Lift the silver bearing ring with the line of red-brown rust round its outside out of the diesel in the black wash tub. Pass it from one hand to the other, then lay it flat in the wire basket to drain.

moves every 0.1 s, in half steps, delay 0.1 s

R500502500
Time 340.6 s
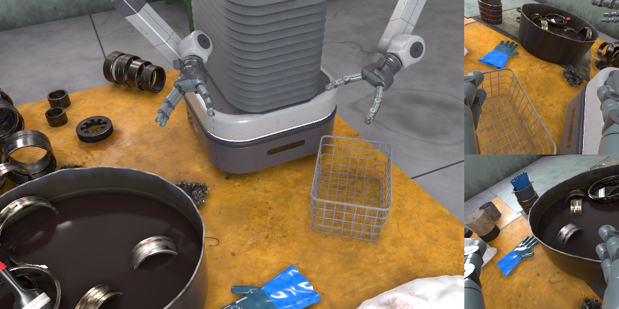C541 R463671483489537408406527522126t500425646i512574647m488574647e406583550 L576682505423540450438475574126t500575645i512426647m488426647e648588591

R499508502 L498508501e506502495
R497518503e505508518 L497518503e514508487
R497524503e511512528 L497524503e519512485
R500516500e510508530 L501514498e521506485
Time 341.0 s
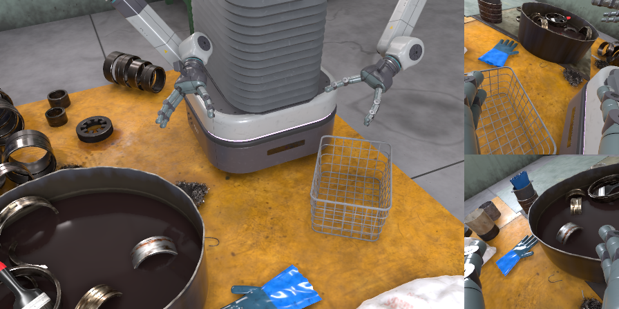C541 R463674483489538408406527522126t500425646i512574647m488574647e407584553 L576685505423540450438474574126t500575645i512426647m488426647e650590589

R501502496e505502518 L501502496e515498492
Re503498511 Le507494496
hold
hold
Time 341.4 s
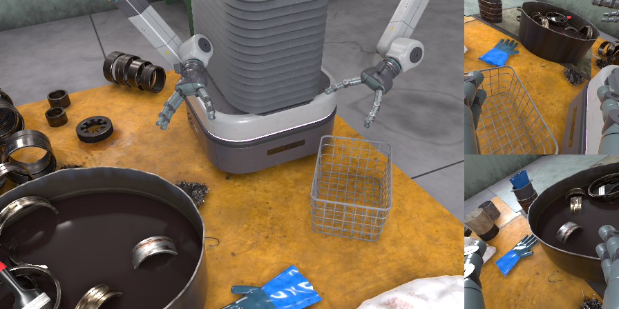C541 R463674483489537408406527522126t500425646i512574647m488574647e408585555 L576685505423540450438475574126t500575645i512426647m488426647e652589587

R499506498
R495508488506504495500t500506500i500494500m500494500 L500500500
R491514474512510493500t500512500i500489500m500489500
R486520461519514491500i500489500m500489500
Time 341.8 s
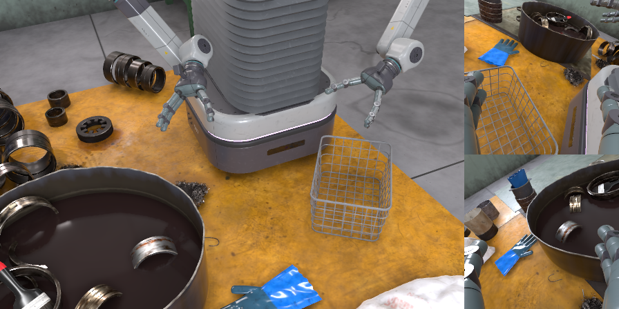C541 R462675480487541410408528526120t500431646i512568647m488568647e408585555 L576685505423540450438474574126t500575645i512426647m488426647e652589587

R484526447524518488500t500510499i500489499m500489499
R482528441527520485500t500507500i500489500m500489500
R480528440527522485500t500506500i500489500m500489500
R479528442527520487500t500505500i500495500m500495500
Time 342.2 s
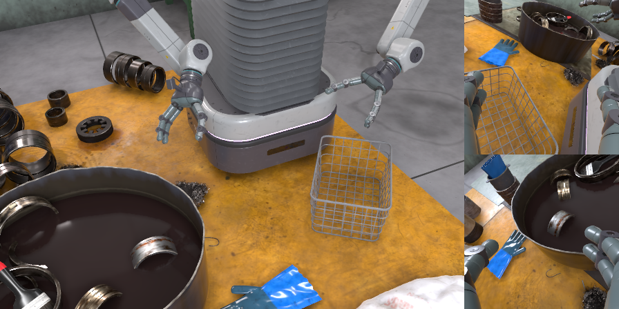C541 R459681469480558421415530544096t500442646i512554647m488554647e410587554 L576685505423540450438474574126t500575645i512426647m488426647e652589587

R480528440527522485500t500506500i500496500m500496500
R480528438527522485500t500507500i500497500m500497500
R482530441529522486500t500504501i500493500m500493500
R479530442529520486500t500498500i500499500m500499500
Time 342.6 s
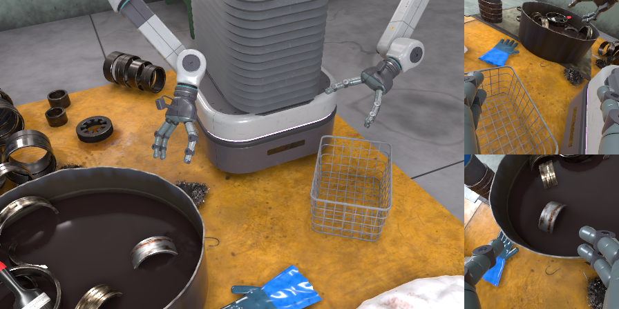C541 R454687457476574437427528562084t500448646i512549647m488549647e413593549 L576685505423540450438474574126t500575645i512426647m488426647e652589587

R480530440529520486500t500502500i500499500m500499500
R478530438529522486500t500511500i500492500m500492500
R480530440529522486500t500502500i500501500m500501500
R480530440527522485500t500500499
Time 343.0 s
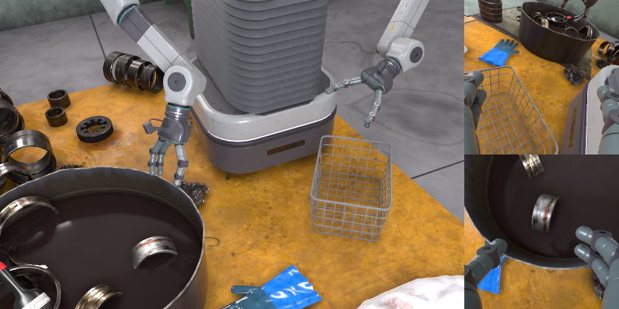C541 R450693444476587457439521577074t500454646i512545647m488545647e414598537 L576685505423540450438474574126t500575645i512426647m488426647e652589587

R481532443527522485500t500496499e499510410
R479536444529522486500i500502500m500502500e495502401
R480538448529520486500e499498402
R483542460527520485500e513504420
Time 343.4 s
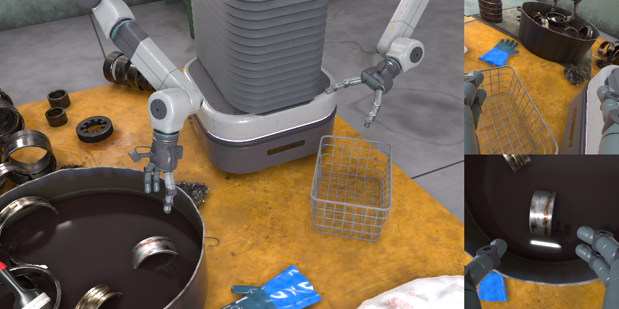C541 R446700433481596479454510588082t500450645i512549647m488549647e415600518 L576685505423540450438474574126t500575645i512426647m488426647e652589587

R486540471525518486500e525512441
R489536482519514491500
R494528492512510493500
R498516499
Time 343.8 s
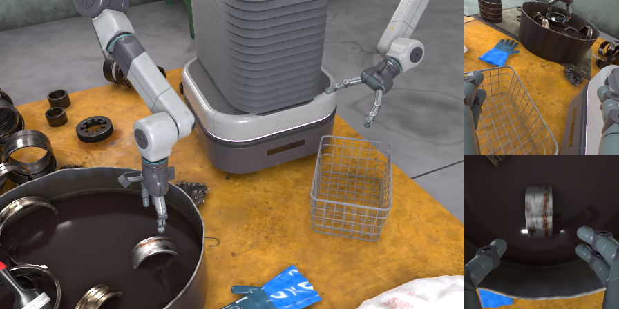C541 R444707429486599494464501593082t500450645i512549647m488549647e420602509 L576685505423540450438474574126t500575645i512426647m488426647e652589587

R500506500
hold
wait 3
R498504501
hold
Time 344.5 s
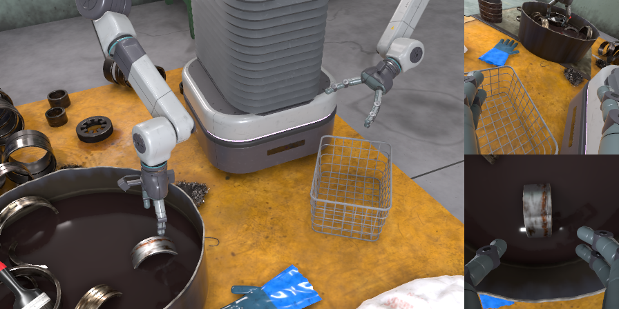C541 R444708429487599495464500593082t500450645i512549647m488549647e420602509 L576685505423540450438474574126t500575645i512426647m488426647e652589587

hold
hold
R495520496
R492542491e515504475
R487562488e524506461
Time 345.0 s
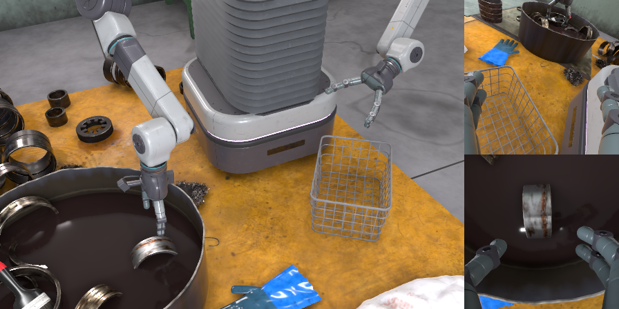C541 R443711429487599495464500593082t500450645i512549647m488549647e422603507 L576685505423540450438474574126t500575645i512426647m488426647e652589587

R482572482e538514461
R483574487e546518463
R488566490e540512462
R492554493e537508467
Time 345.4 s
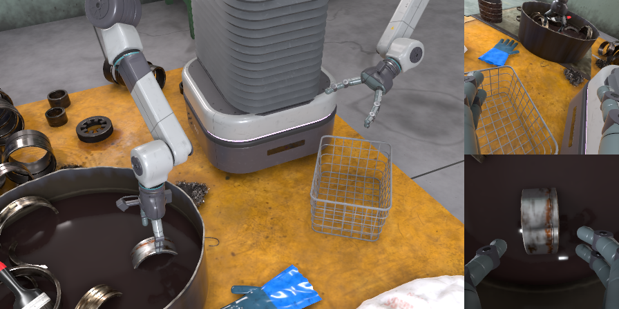C541 R440726426487599495464500593082t500450645i512549647m488549647e430606498 L576685505423540450438474574126t500575645i512426647m488426647e652589587

R492546498
R494540498
R494534498
R498520499
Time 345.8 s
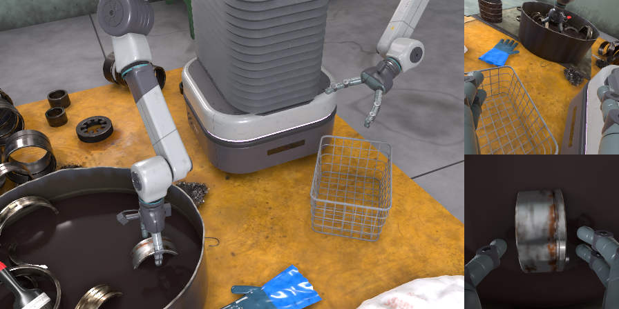C541 R439734425487599495464500593082t500450645i512549647m488549647e438608494 L576685505423540450438474574126t500575645i512426647m488426647e652589587

R499508502500502500500
R500502500
hold
hold
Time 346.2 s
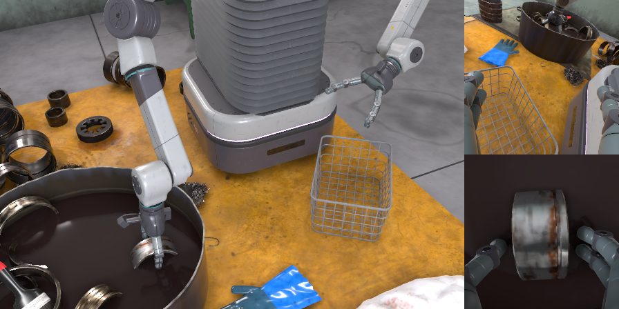C541 R439735425487599495465500594082t500450645i512549647m488549647e439608493 L576685505423540450438474574126t500575645i512426647m488426647e652589587

Rt500504500i500498500m500498500
Rt500506500i500496500m500496500
hold
Ri500496500m500496500
R500502500i500496500m500496500
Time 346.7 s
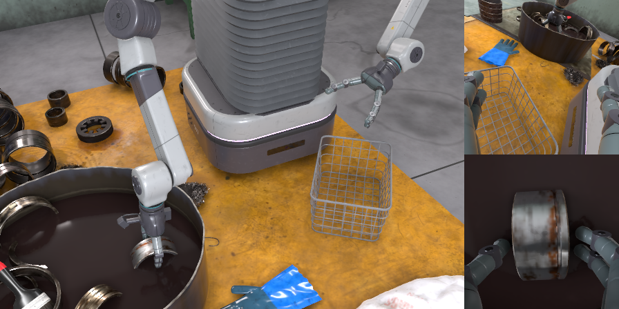C541 R439735425487599495465500594073t500455645i512545647m488545647e439608493 L576685505423540450438474574126t500575645i512426647m488426647e652589587

Rt500501500i500495500m500495500
Rt500504500i500495500m500495500
Rt500505500i500495500m500495500
Rt500505500i500495500m500495500
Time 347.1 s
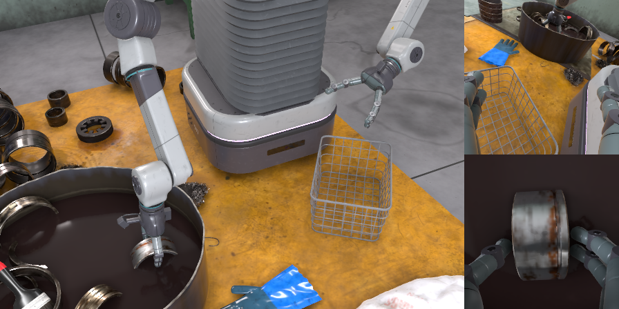C541 R439735425487599495465500594065t500458645i512540647m488540647e439608493 L576685505423540450438474574126t500575645i512426647m488426647e652589587

Rt500505500i500495500m500495500
Rt500505500i500495500m500495500
Rt500505500i500495500m500495500
Rt500505500i500495500m500495500
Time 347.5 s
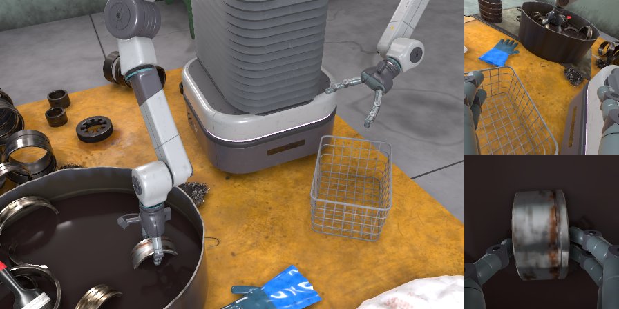C541 R439735425487599495465500594054t500464645i512535647m488535647e439608493 L576685505423540450438474574126t500575645i512426647m488426647e652589587

Rt500505500i500495500m500495500
Rt500505500i500494500m500494500
Rt500505500i500494500m500494500
Rt500505500i500494500m500494500
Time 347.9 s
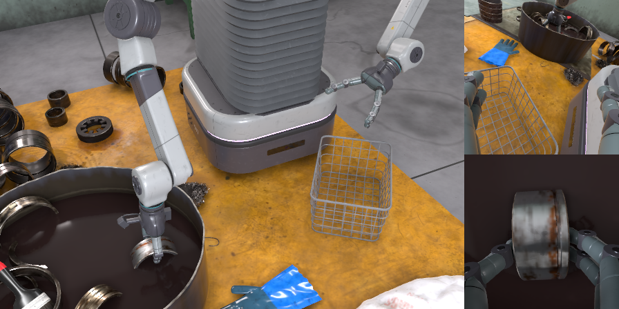C541 R439735425487599495465500594042t500470645i512529647m488529647e439608493 L576685505423540450438474574126t500575645i512426647m488426647e652589587

Rt500502500i500494500m500494500
Rt500499500i500494500m500494500
Ri500494500m500494500
Ri500499500m500494500
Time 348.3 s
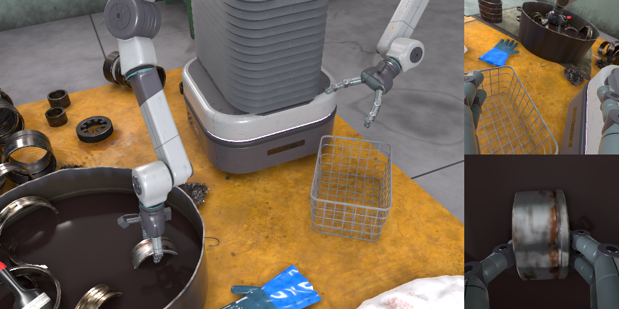C541 R439735425487599495465500594036t500470646i512523647m488522647e439608493 L576685505423540450438474574126t500575645i512426647m488426647e652589587

Rm500494500
Rt500506498i500494498m500496498
Rt500519494i500484495m500487495
Rt500530489i500476491m500479491
Rt500532487i500476490m500477490
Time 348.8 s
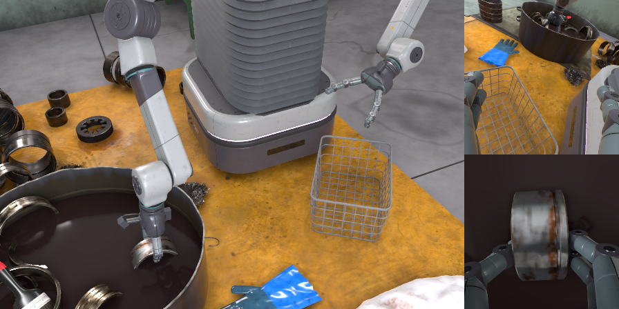C541 R439736425487599495465500594028t500473644i512518646m488517646e440608493 L576685505423540450438474574126t500575645i512426647m488426647e652589587

Ri500477491m500477491
Rm500478491
hold
Ri500479492
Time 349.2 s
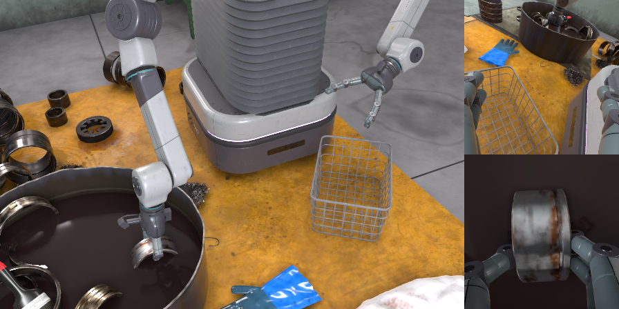C541 R439736425487599495465500594022t500477643i512516645m488516644e440608493 L576685505423540450438474574126t500575645i512426647m488426647e652589588

hold
R499492498 Lt500497500i500503500m500503500
R499476498 Lt500492500i500509500m500509500
R499454498e437476511 Lt500488500i500512500m500512500
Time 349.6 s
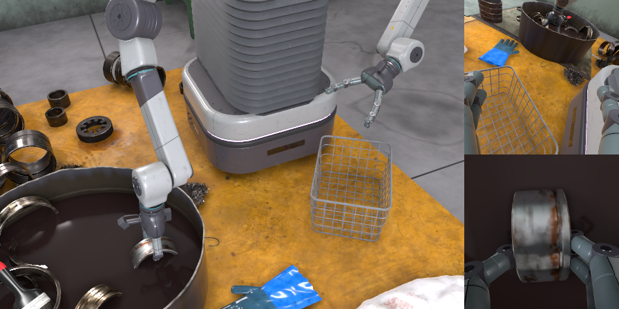C541 R439735425487599495465500594022t500477643i512516645m488516644e438608494 L576685505423540450438474574125t500572646i512430647m488430647e652589588

R500436500500502500500e421466513 Lt500489500i500511500m500511500
R499416502502506499500 Lt500491500i500511500m500511500
R501404502503510497500 L499502498503498503500t500493500i500511500m500511500
R499398498503514497500 L495498494508498507500t500495500i500511500m500511500
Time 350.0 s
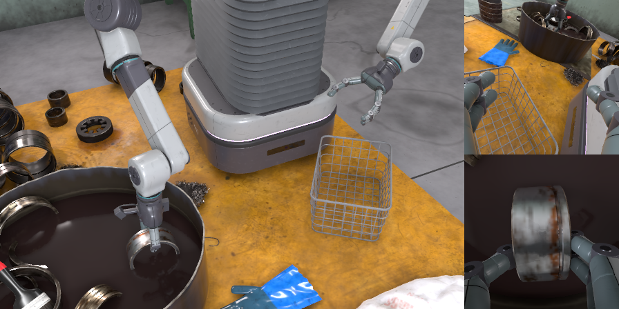C541 R439722425487599496467499595022t500477643i512516645m488515644e422601497 L576685505423540450438474574101t500560646i512442647m488442647e652589587

R499396498506518495500 L495496490513496512500t500495500i500511500m500511500
R499398498506520495500 L493496488516496515500t500494500i500511500m500511500
R501396498506520495500 L492496483520494516500t500492500i500511500m500511500
R504398499506520495500 L492494483520494516500t500491500i500512500m500512500
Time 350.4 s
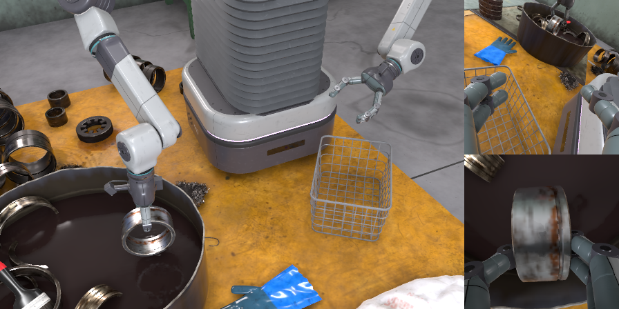C541 R439702425490599501480497598022t500477643i512516645m488515644e410591498 L575684502421538452439461569082t500554646i512455647m488455647e653590583

R513398504506522495500e467464505 L492492483522494519500t500491500i500512500m500512500
R530398511508526494500e474472505 L492492483522494519500t500491500i500512500m500512500
R554412522508532494500e486484504 L492494483522494519500t500491500i500505500m500505500
R573430529509534492500e498498501 L492496483522494519500t500491500i500506500m500505500
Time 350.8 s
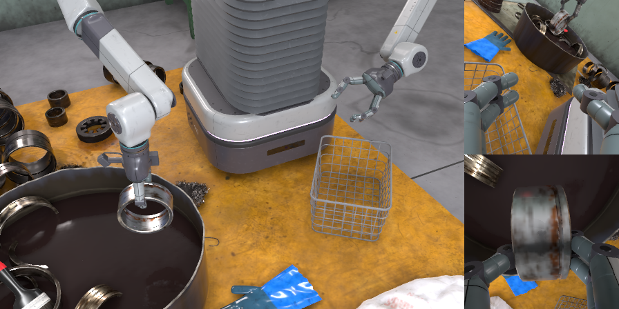C541 R443683427494600506496493600022t500477643i512516645m488515644e404585500 L573682499419535454442444559058t500543646i512468647m488468647e653590578

R591448537509534492500e512516503 L493492481522494519500t500489500m500504500
R598464541509534492500e522530504 L492494485522494519500t500499499i500502499m500502499
R604472545510534493500e529538506 L492492483520494518500t500491498i500509498m500509498
R604472543509534492500e535540508 L493492481520494518500t500497500i500501500m500501500
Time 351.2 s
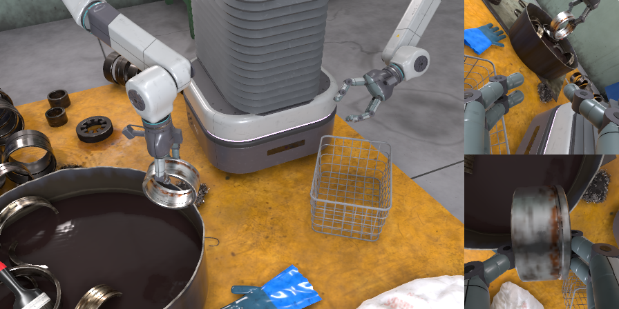C541 R462674435501599513521487597021t500477643i512515645m488515644e408590502 L572680495416531455449427546046t500535646i512472647m488472647e653590573

R604472543509534492500e539540509 L490492483522494519500t500495500
R604474545509534492500e541542510 L490494483522494519500t500498500i500499500m500500501
R604474545510534493500 L490494483522494519500t500497500i500498500m500499500
R604474545510534493500 L493494481520494518500t500498500i500499500m500499500e504496466
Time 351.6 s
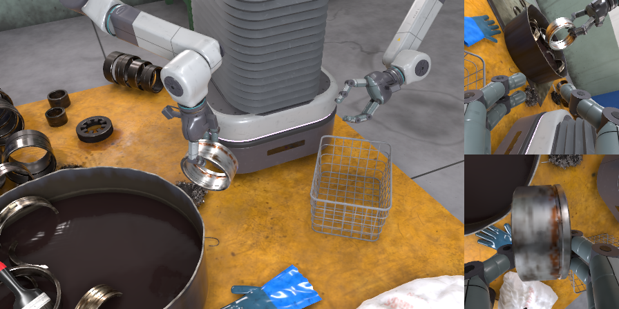C541 R484670444510598517543480588021t500477643i512515645m488515644e416599505 L570678491414526456458415532038t500530645i512474646m488474647e653591569

R602470542509534492500 L492492483520496518500e505490460
R605472547509534490500 L492490483522494519500e503490459
R603474546509534490500 L490494485522494519500e503492459
R601472546509534492500 L490492483522494519500e504486449
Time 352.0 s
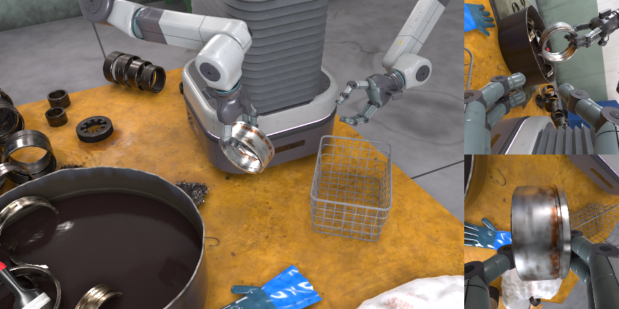C541 R506665453520596520561472574021t500477643i512515645m488515644e427607509 L569676487413521456469406517038t500528645i512473646m488473647e654590561

R604472545509534492500 L490494483522494519500e506482437
R600472543509532492500 L492492483520494516500e503476432
R592474541509530490500 L492494485518496516500e500478434
R576476532507526492500 L494494486515496513500e496478441
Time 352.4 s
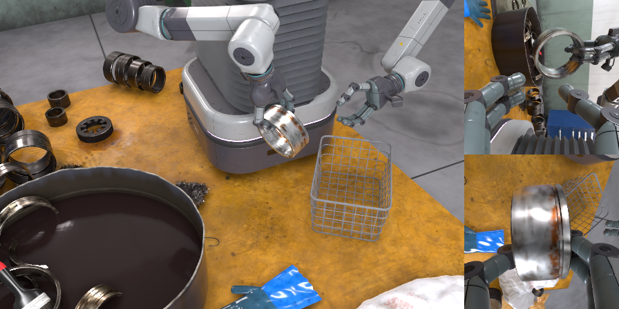C541 R527661462529594520576465555021t500477643i512515645m488515644e440614515 L567675484412516455482402501038t500528645i512473646m488473647e654585548

R553484524506518493500 L494498492512496510500e496484455
R535486516504512495500 L495496494508498507500e497486468
R516490509
R505492504501502498500 L499500498
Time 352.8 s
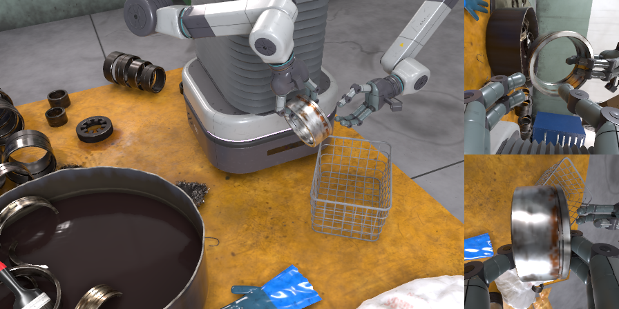C541 R538659467534592519581461545021t500477643i512515645m488515644e445616517 L566674482412514454488401493038t500528645i512473646m488473647e653583541

R498494499
hold
hold
hold
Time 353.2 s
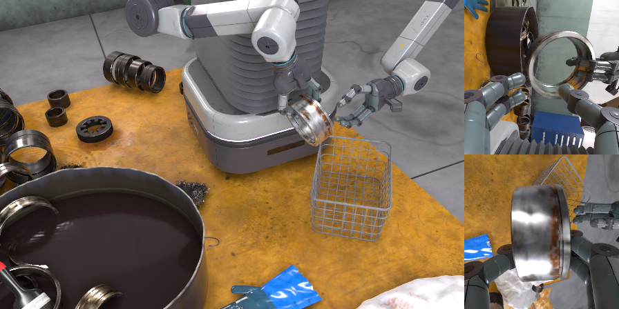C541 R538659467534592519581461545021t500477643i512515645m488515644e445616517 L566674482412514454488401493038t500528645i512473646m488473647e653583541

hold
hold
hold
hold
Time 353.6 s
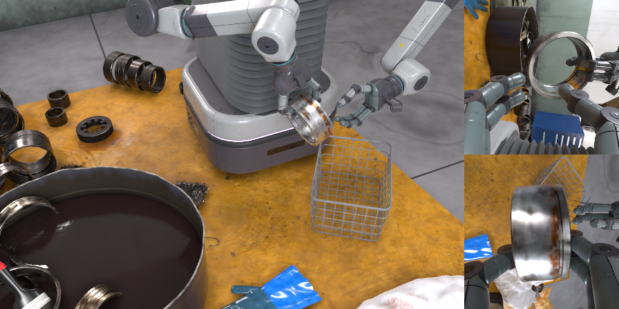C541 R538659467534592519581461545021t500477643i512515645m488515644e445616517 L566674482412514454488401493038t500528645i512473646m488473647e653583541

hold
hold
hold
hold
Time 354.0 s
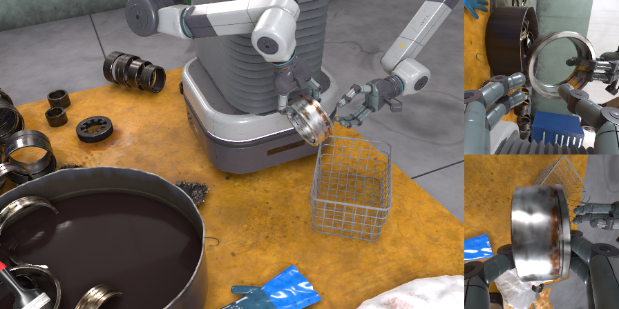C541 R538659467534592519581461545021t500477643i512515645m488515644e445616517 L566674482412514454488401493038t500528645i512473646m488473647e653583541

L480512490499500502500
L460524480497500503500
L443532473496500505500
L442532471497498503500e444540469
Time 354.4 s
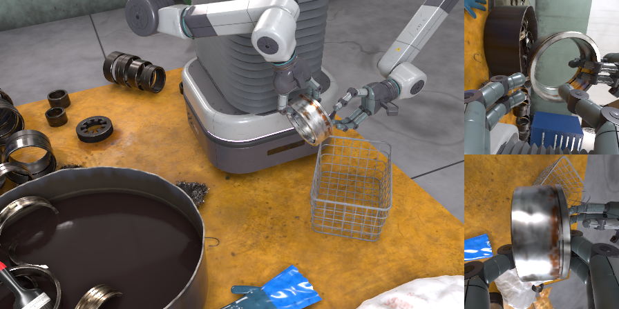C541 R538659467534592519581461545021t500477643i512515645m488515644e445616517 L561677479412511455490401494038t500528645i512473646m488473647e647589538

L444528469
L451524475500500500500
L461520478
L467514484e470514481
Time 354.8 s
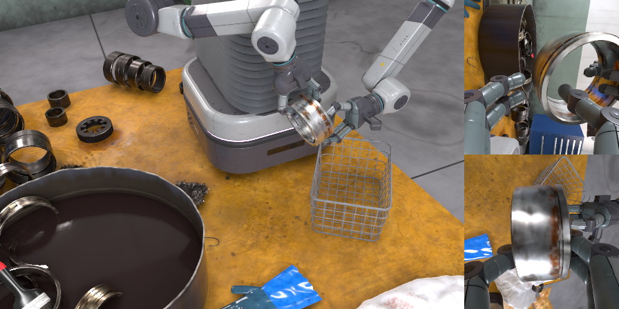C541 R538659467534592519581461545021t500477643i512515645m488515644e445616517 L550682473412509454492400495038t500528645i512473646m488473647e637595533

L480508490
hold
hold
hold
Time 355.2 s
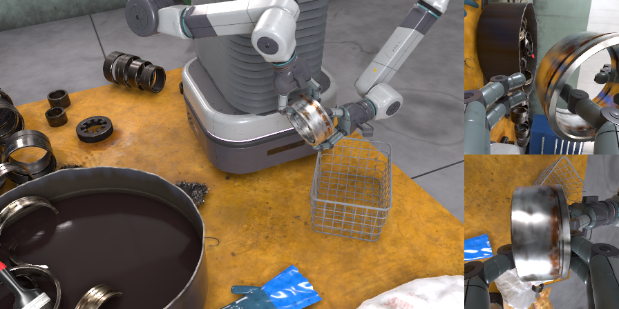C541 R538659467534592519581461545021t500477643i512515645m488515644e445616517 L547684472412510454492400495038t500528645i512473646m488473647e635596531

Lt500495500i500505500m500505500
hold
Lm500505500
Lt500495500i500505500m500505500
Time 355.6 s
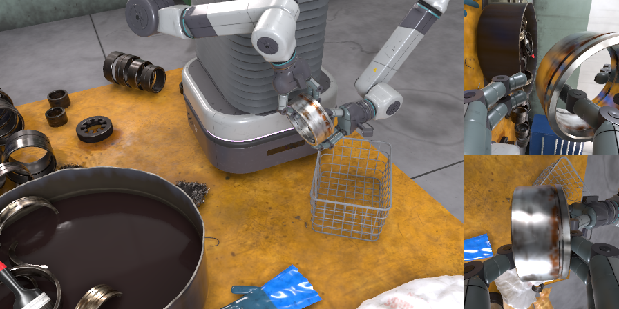C541 R538659467534592519581461545021t500477643i512515645m488515644e445616517 L547684472412510454492400495030t500524645i512477646m488477647e635596531

Lt500496500i500505500m500505500
Lt500496500m500505500
Lt500496500i500505500m500505500
Lt500496500i500505500m500505500
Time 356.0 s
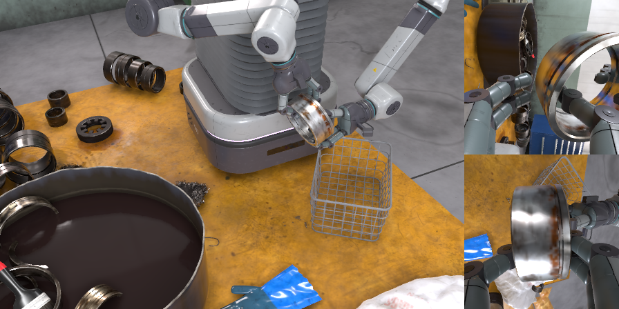C541 R538659467534592519581461545021t500477643i512515645m488515644e445616517 L547684472412510454492400495021t500520645i512482646m488482647e635596531

Lt500496500i500505500m500505500
Lt500496500i500505500m500505500
Lt500496500i500505500m500505500
Lt500496500i500505500m500505500
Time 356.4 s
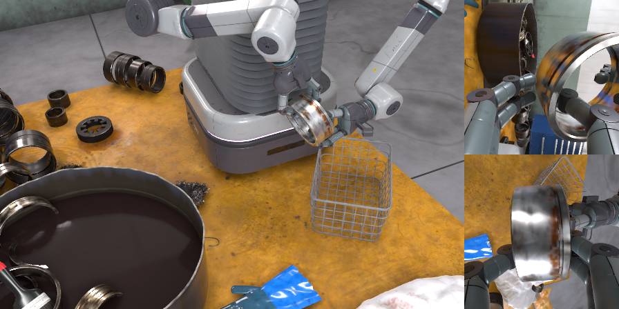C541 R538659467534592519581461545021t500477643i512515645m488515644e445616517 L547684472412510454492400495010t500515645i512487647m488488647e635596531

Lt500501500i500505500m500505500
Lt500501500i500505500m500505500
Lt500493498i500504498m500505498
Ri500479491m500479492 Lt500480491i500512494m500512494
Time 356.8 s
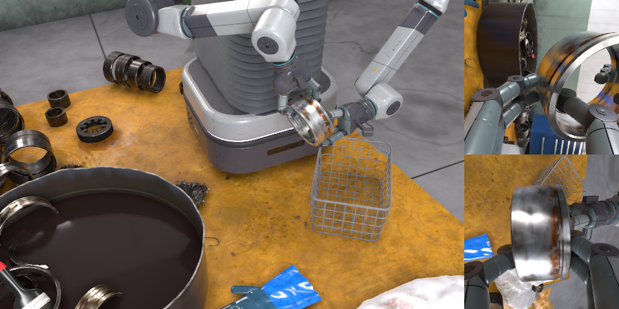C541 R538659467534592519581461545021t500478643i512515645m488515644e445616517 L547684472412510454492400495007t500515646i512491647m488492647e635596531

Lt500470483i500520489m500520489
Lt500469481i500523487m500523487
Lm500523487
hold
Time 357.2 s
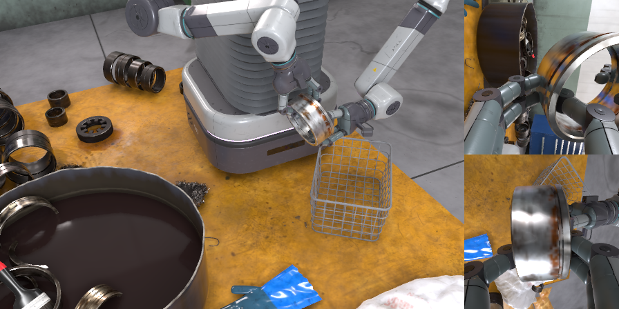C541 R538659467534592519581461545021t500478643i512515645m488515644e445616517 L547684472412510454492400495002t500512645i512492646m488493646e635596531

hold
R498500499t500513496i500489497m500489497
Rt500501500i500499500m500499500
R498498501t500499500i500501500m500501500
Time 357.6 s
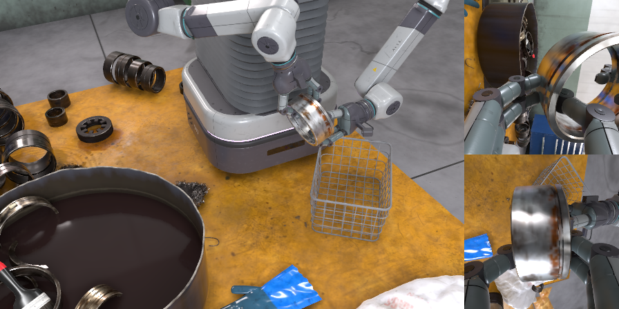C541 R539660467534592519581461545024t500476643i512516645m488516645e446616517 L547684472412510454491401494002t500511645i512492646m488492646e635596531

Rt500500499i500501500
Rt500500499i500501499m500501499
Rt500500499i500501499m500501499 L498498499
Rt500492501i500514500m500513500
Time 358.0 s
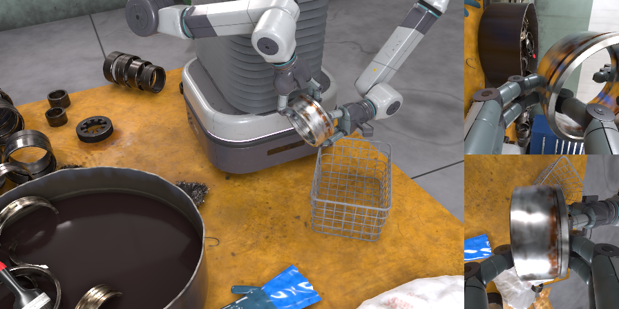C541 R539659467534592519581461545029t500472643i512518645m488519645e445616518 L547684472412510454491401494002t500511645i512491646m488492646e635596531

Rt500484502i500523501m500523501
Rt500475502i500531500m500531500
Rt500475501i500525500m500526500 Lt500473483i500526486m500526486
Rt500481500i500518500m500519500
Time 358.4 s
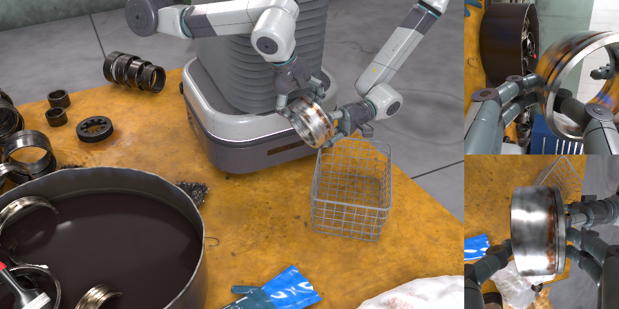C541 R539659467535592519580461545072t500453646i512543646m488543646e445616517 L547685472412511454491401494002t500509644i512490646m488490646e634596531

Rt500491499
Rt500498500m500504501
Rt500502500m500501500
hold
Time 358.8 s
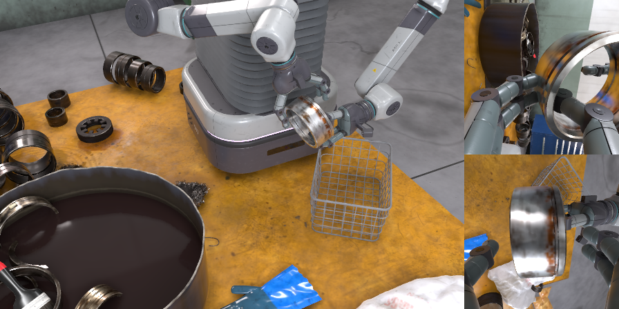C541 R538659467534592519580461545098t500441645i512555646m488556647e445616517 L547685472412511454491401494002t500509644i512490646m488491646e634596531

hold
hold
hold
R493480496
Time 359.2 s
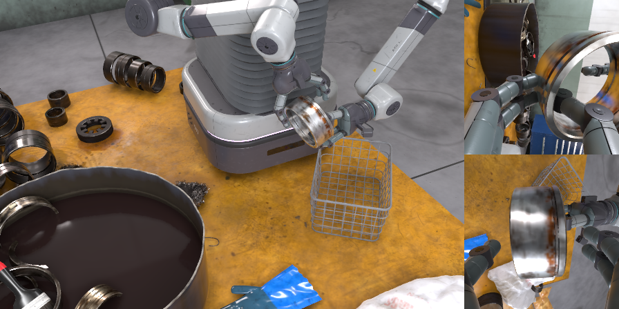C541 R538659467534592519580461545096t500443645i512555646m488556646e445616518 L547685472412511454491401494002t500509644i512490646m488491646e634596531

R481458493
R467442486497502497500 L505498504503498497500
R451442484495502494500e469490508 L510504507507494492500
R426464481490506491500e444480534 L518508511512492487500
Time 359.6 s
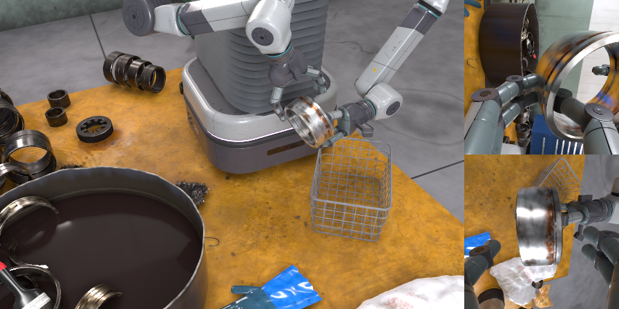C541 R534650465536592517580460544096t500443645i512555646m488556646e441614517 L547685472412513453489401492002t500510644i512490646m488490646e637595532

R407494482485510485500e420468560 L520510516515492484500
R395512482480510482500e411456578 L525512515519490478500
R395518482479510479500e421450587 L526514518520488475500
R399518481481510480500e436450584 L528514518522488475500
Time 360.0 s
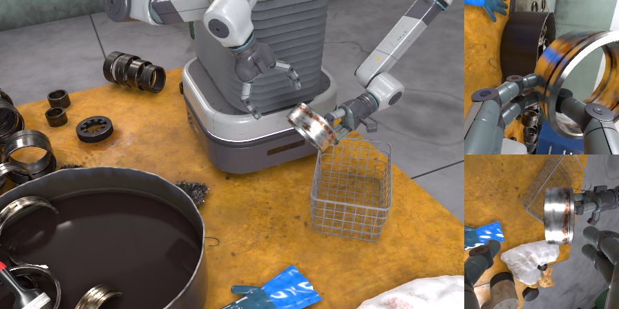C541 R515648460546589505579457544096t500443645i512555646m488556646e424606533 L552689475419532451476405479003t500510645i512490646m488491647e644592538

R409518484484510483500e454454572 L524512519521488477500
R439514489489508488500 L503504511515492484500e503532597
R470508496493504494500 L498498506507494490500
R484504497497502497500 L513498506504496493500e469546616
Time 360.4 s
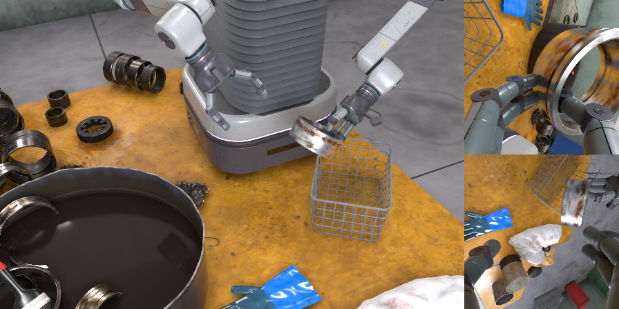C541 R500651457556583493576452544096t500443645i512555646m488556646e418599544 L555692478429552452463415463004t500511645i512490646m488491647e645598559

R486504498496502499500 L521498508504496493500
R486504498496502499500 L513490499502494494500
R488504499 L509496505505492491500
R494502500 L518504509511490484500
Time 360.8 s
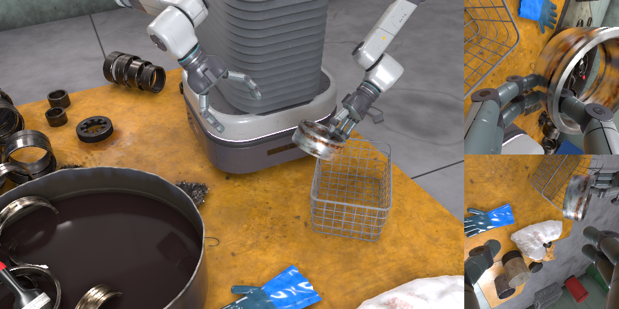C541 R497651457556582491576453544096t500443645i512555646m488556646e417598546 L559695480435560454458421456004t500511645i512490646m488491647e637604575

L526508512516488480500
L527512514519484476500e440524557
L531514515519482478500e430524555
L530514517516478480500e427522550
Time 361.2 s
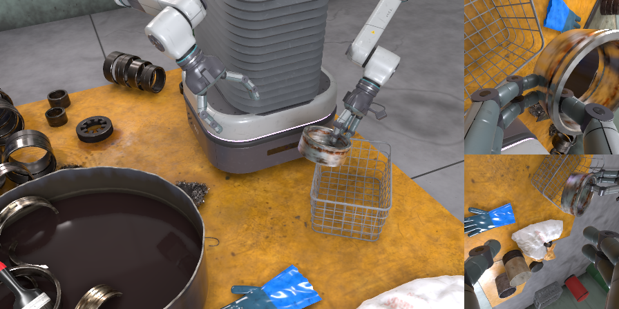C541 R497652457556582491576453544096t500443645i512555646m488556646e417598546 L565699484451577459450437441004t500511646i512490646m488491647e624610587

L530516517516476482500e428518542
L528518518515474484500e423516536
L529516517513474485500e420512531
L530516519512472487500e417508528
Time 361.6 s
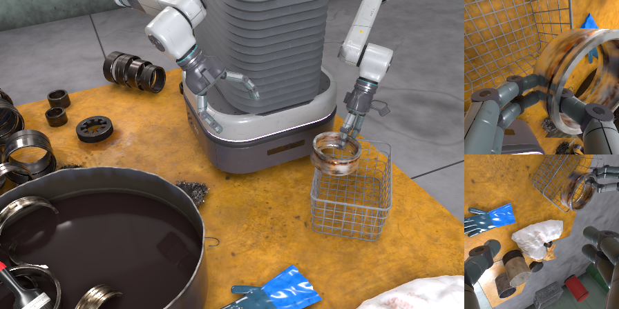C541 R497651457556582491576453544096t500443645i512555646m488556646e417598546 L573704488470589465453454424004t500512646i512490646m488491647e608614594

L527514516509472490500e421504521
L521510512504476493500e427502516
L515506506501482496500e438500511
L509504505499486498500e454500509
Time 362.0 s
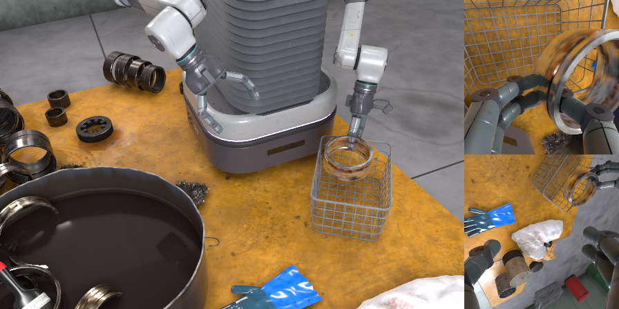C541 R497651457556582491576453544096t500443645i512555646m488556646e417598546 L579708492484594470464466413004t500512646i512490646m488491647e592615596

L504498501496492499500e471498508
hold
hold
hold
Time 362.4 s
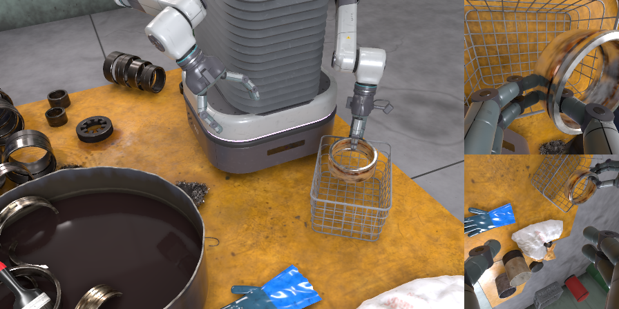C541 R497651456556582491576453544096t500443645i512555646m488556646e417598546 L580710493487595471468469411004t500512646i512490646m488491647e588615596

hold
L501514498e485500502
L501536498493498502500e467502491
L499560498493498502500t500470481i500525487e462504479
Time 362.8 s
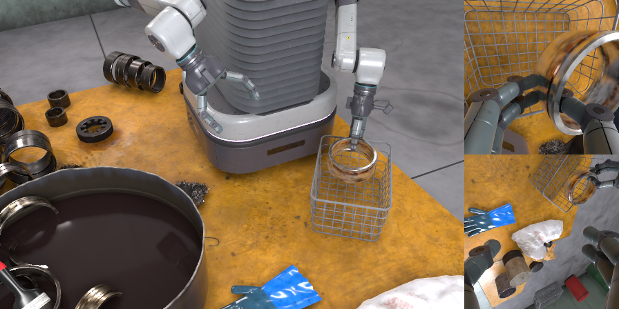C541 R497651457556582491576453544096t500443645i512555646m488556646e417598546 L580712492487595471468468411004t500512646i512490646m488491646e585615594

L497568497491500502500
L497574497491500502500
L497578497
L497578495491498502500
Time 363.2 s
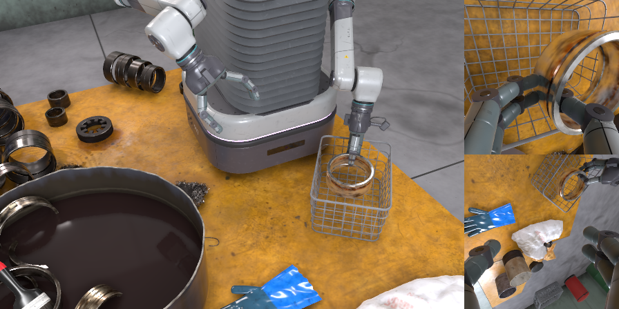C541 R497651457556582491576453544096t500443645i512555646m488556646e417598546 L580728491487594469469467411004t500512646i512490646m488491647e581618584

L501574498
L500570500491500502500
L499564498
L498550499493500502500
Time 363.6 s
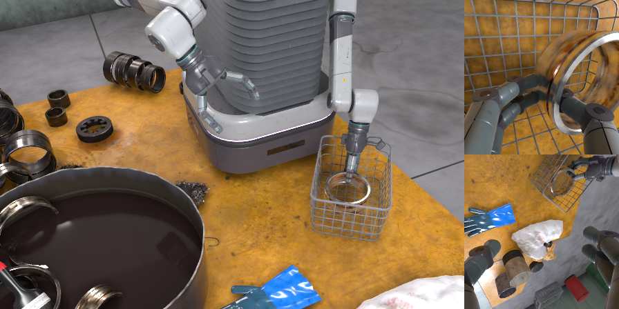C541 R497651457556582491576453544096t500443645i512555646m488556646e417598546 L579745490487594467469465412004t500512646i512490646m488491647e581619570

L500536500
L502528501
L501526502e500496463
L501520504e501496467
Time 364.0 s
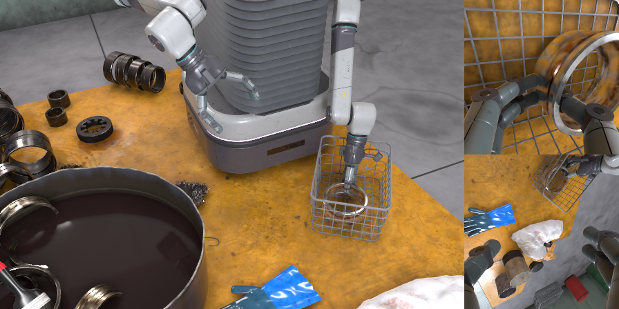C541 R497651457556582491576453544096t500443645i512555646m488556646e417598546 L579754490486593467469465412004t500512646i512490646m488491647e581618557

L501516504e505496476
L503508503e507500492
Le504504507
hold
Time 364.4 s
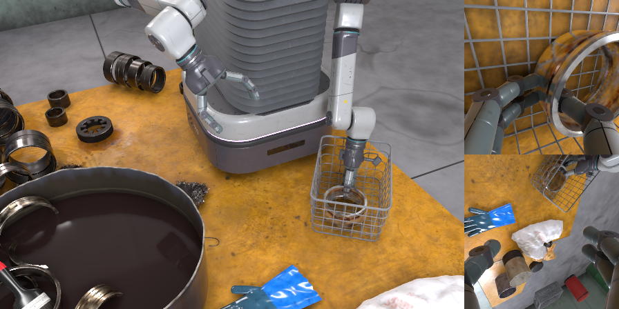C541 R497652457556582491576453544096t500443645i512555646m488556646e417598546 L580757491486593466469464412003t500511646i512491646m488491646e581617552

hold
Lt500477487i500519492m500519491
Lt500492496i500507497m500507497
Lt500501500i500499500m500499500
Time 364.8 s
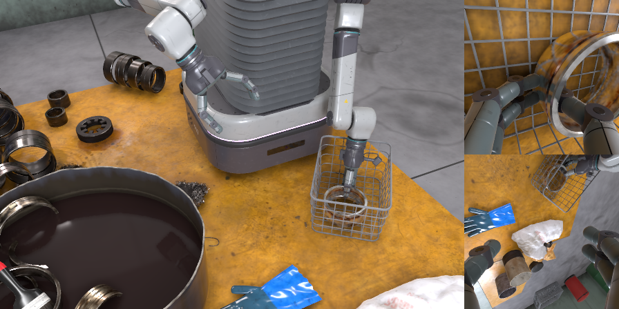C541 R497652457556582491576453544096t500443645i512555646m488556646e417598546 L580757491486593466469463412004t500512646i512491646m488491646e581617552

Lt500501500i500499500m500499500
Lt500502500i500499500m500498500
L499502502t500502499i500499499m500499499
Lt500506499i500495499m500494499
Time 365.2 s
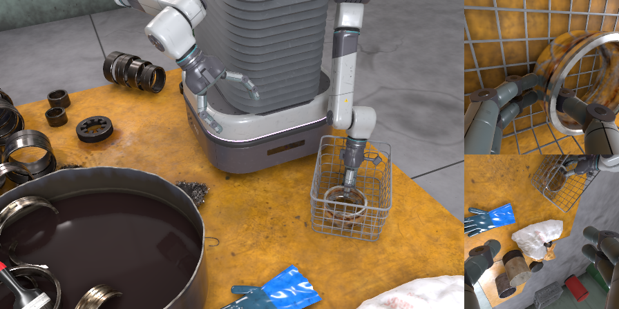C541 R497651457556582491576453544096t500443645i512555646m488556646e417598546 L580756491486593465470462412009t500514646i512488647m488488647e581617553

Lt500511500i500488500m500489500
Lt500511500i500488500m500487500
hold
Li500496500m500495500
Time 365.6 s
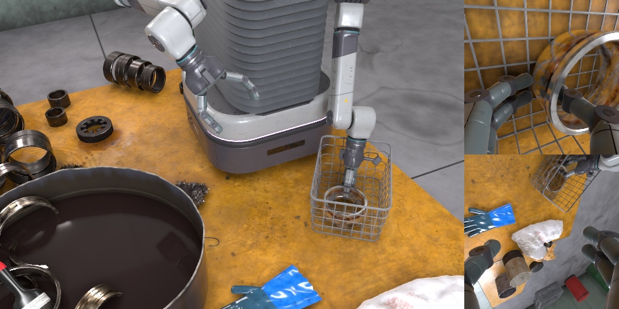C541 R497652457556582491576453544096t500443645i512555646m488556646e417598546 L580756491486593465470462413029t500524645i512478646m488478646e581617553

hold
hold
hold
L501482498
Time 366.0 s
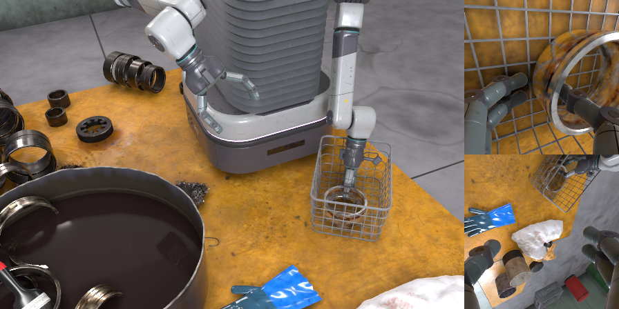C541 R497652457556582491576453544096t500443645i512555646m488556646e417598546 L580756491486593465470462413034t500526645i512476646m488475646e581617553

L501460498
L501444502e501508604
L500432500e507502598
L498416501e509496598
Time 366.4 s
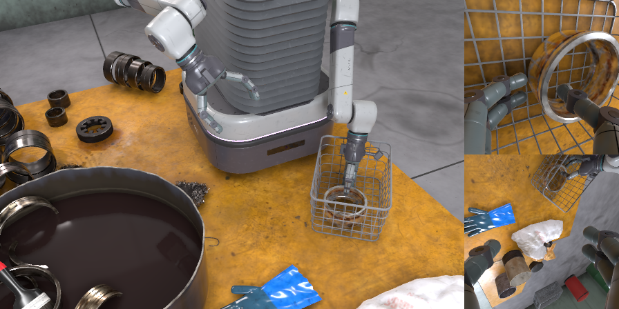C541 R497652457556582491576453544096t500443645i512555646m488556646e417598546 L580748491486593465469463412034t500526645i512476646m488475646e581619572

L499402498e509490592
L500396500e507488585
L503392503498500501500e504484580
L512398516492498500500e493478581
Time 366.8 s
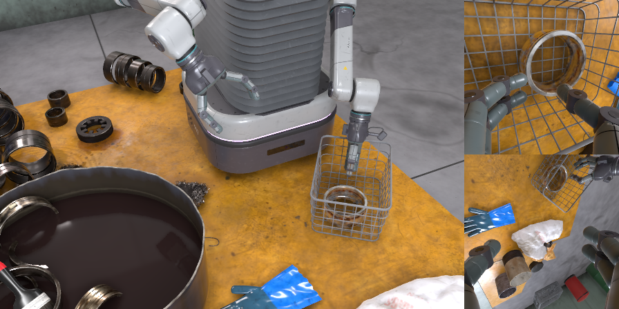C541 R497652457556582491576453544096t500443645i512555646m488556646e417598546 L580727491486593465469463412034t500526645i512476646m488475646e582616590

L523402529486498498500e489468588
L536416548480496498500e485460596
L546428557474494497500e473452594
L552442565472494496500e476446591
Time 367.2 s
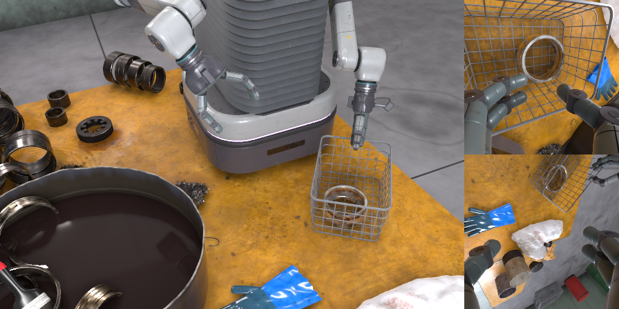C541 R497651457556582491576453544096t500443645i512555646m488556646e417598546 L585708499487589455471454416034t500526645i512476646m488475646e579608609

L549448560472494496500
L539462547478496496500
L526476533484496497500
L513488514
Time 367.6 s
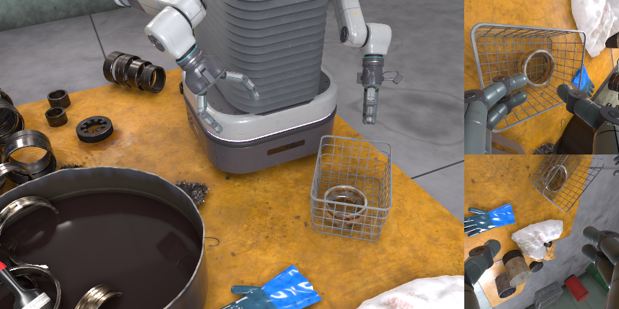C541 R497651457556582491576453544096t500443645i512555646m488556646e417598546 L594698509492580441472441424034t500526645i512476646m488475646e580600622

L505496506
hold
hold
hold
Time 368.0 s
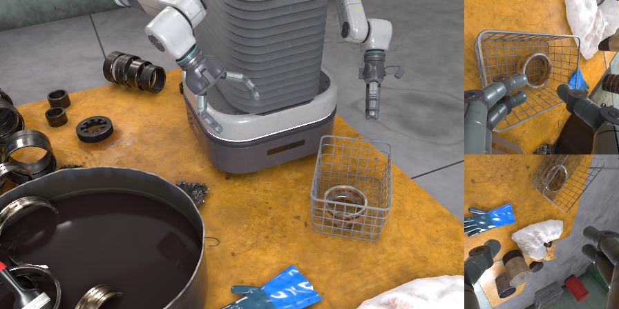C541 R497651457556582491576453544096t500443645i512555646m488556646e417598546 L596697510492579439473439425034t500526645i512475646m488475646e580599623

hold
hold
L499502502
hold
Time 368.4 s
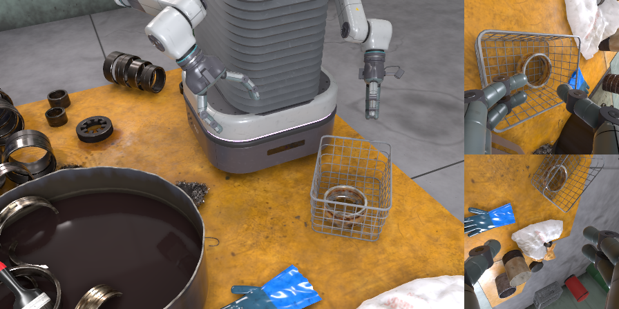C541 R497651457556582491576453544096t500443645i512555646m488556646e417598546 L596697510492579439473439425034t500526645i512475646m488475646e580599623

hold
hold
hold
hold
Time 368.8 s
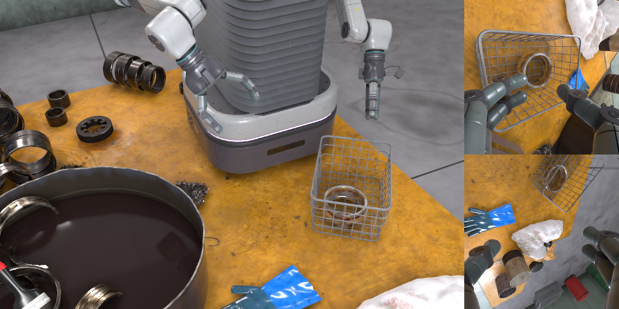C541 R497651457556582491576453544096t500443645i512555646m488556646e417598546 L596697511492579439473439425034t500526645i512475646m488475646e580599623

hold
hold
hold
hold
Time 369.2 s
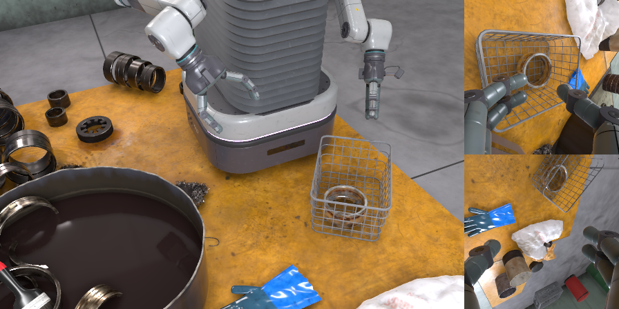C541 R497651457556582491576453544096t500443645i512555646m488556646e417598546 L596697511492579439473439425034t500526645i512475646m488475646e580599623

hold
hold
hold
hold
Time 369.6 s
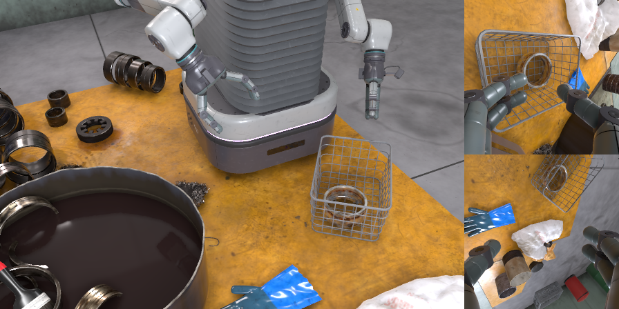C541 R497651457556582491576453544096t500443645i512555646m488556646e417598546 L596697511492579439473439425034t500526645i512475646m488475646e580599623

hold
hold
hold
hold
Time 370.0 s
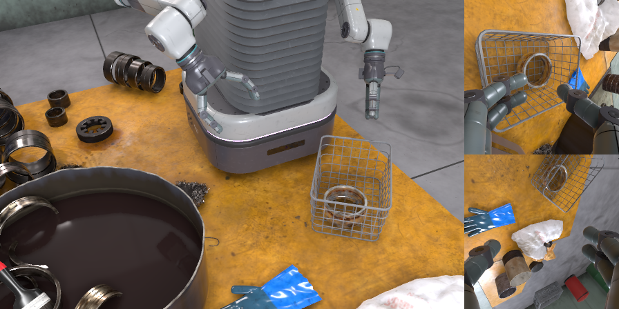C541 R497651457556582491576453544096t500443645i512555646m488556646e417598546 L596697511492579439473439425034t500526645i512475646m488475646e580599623

done
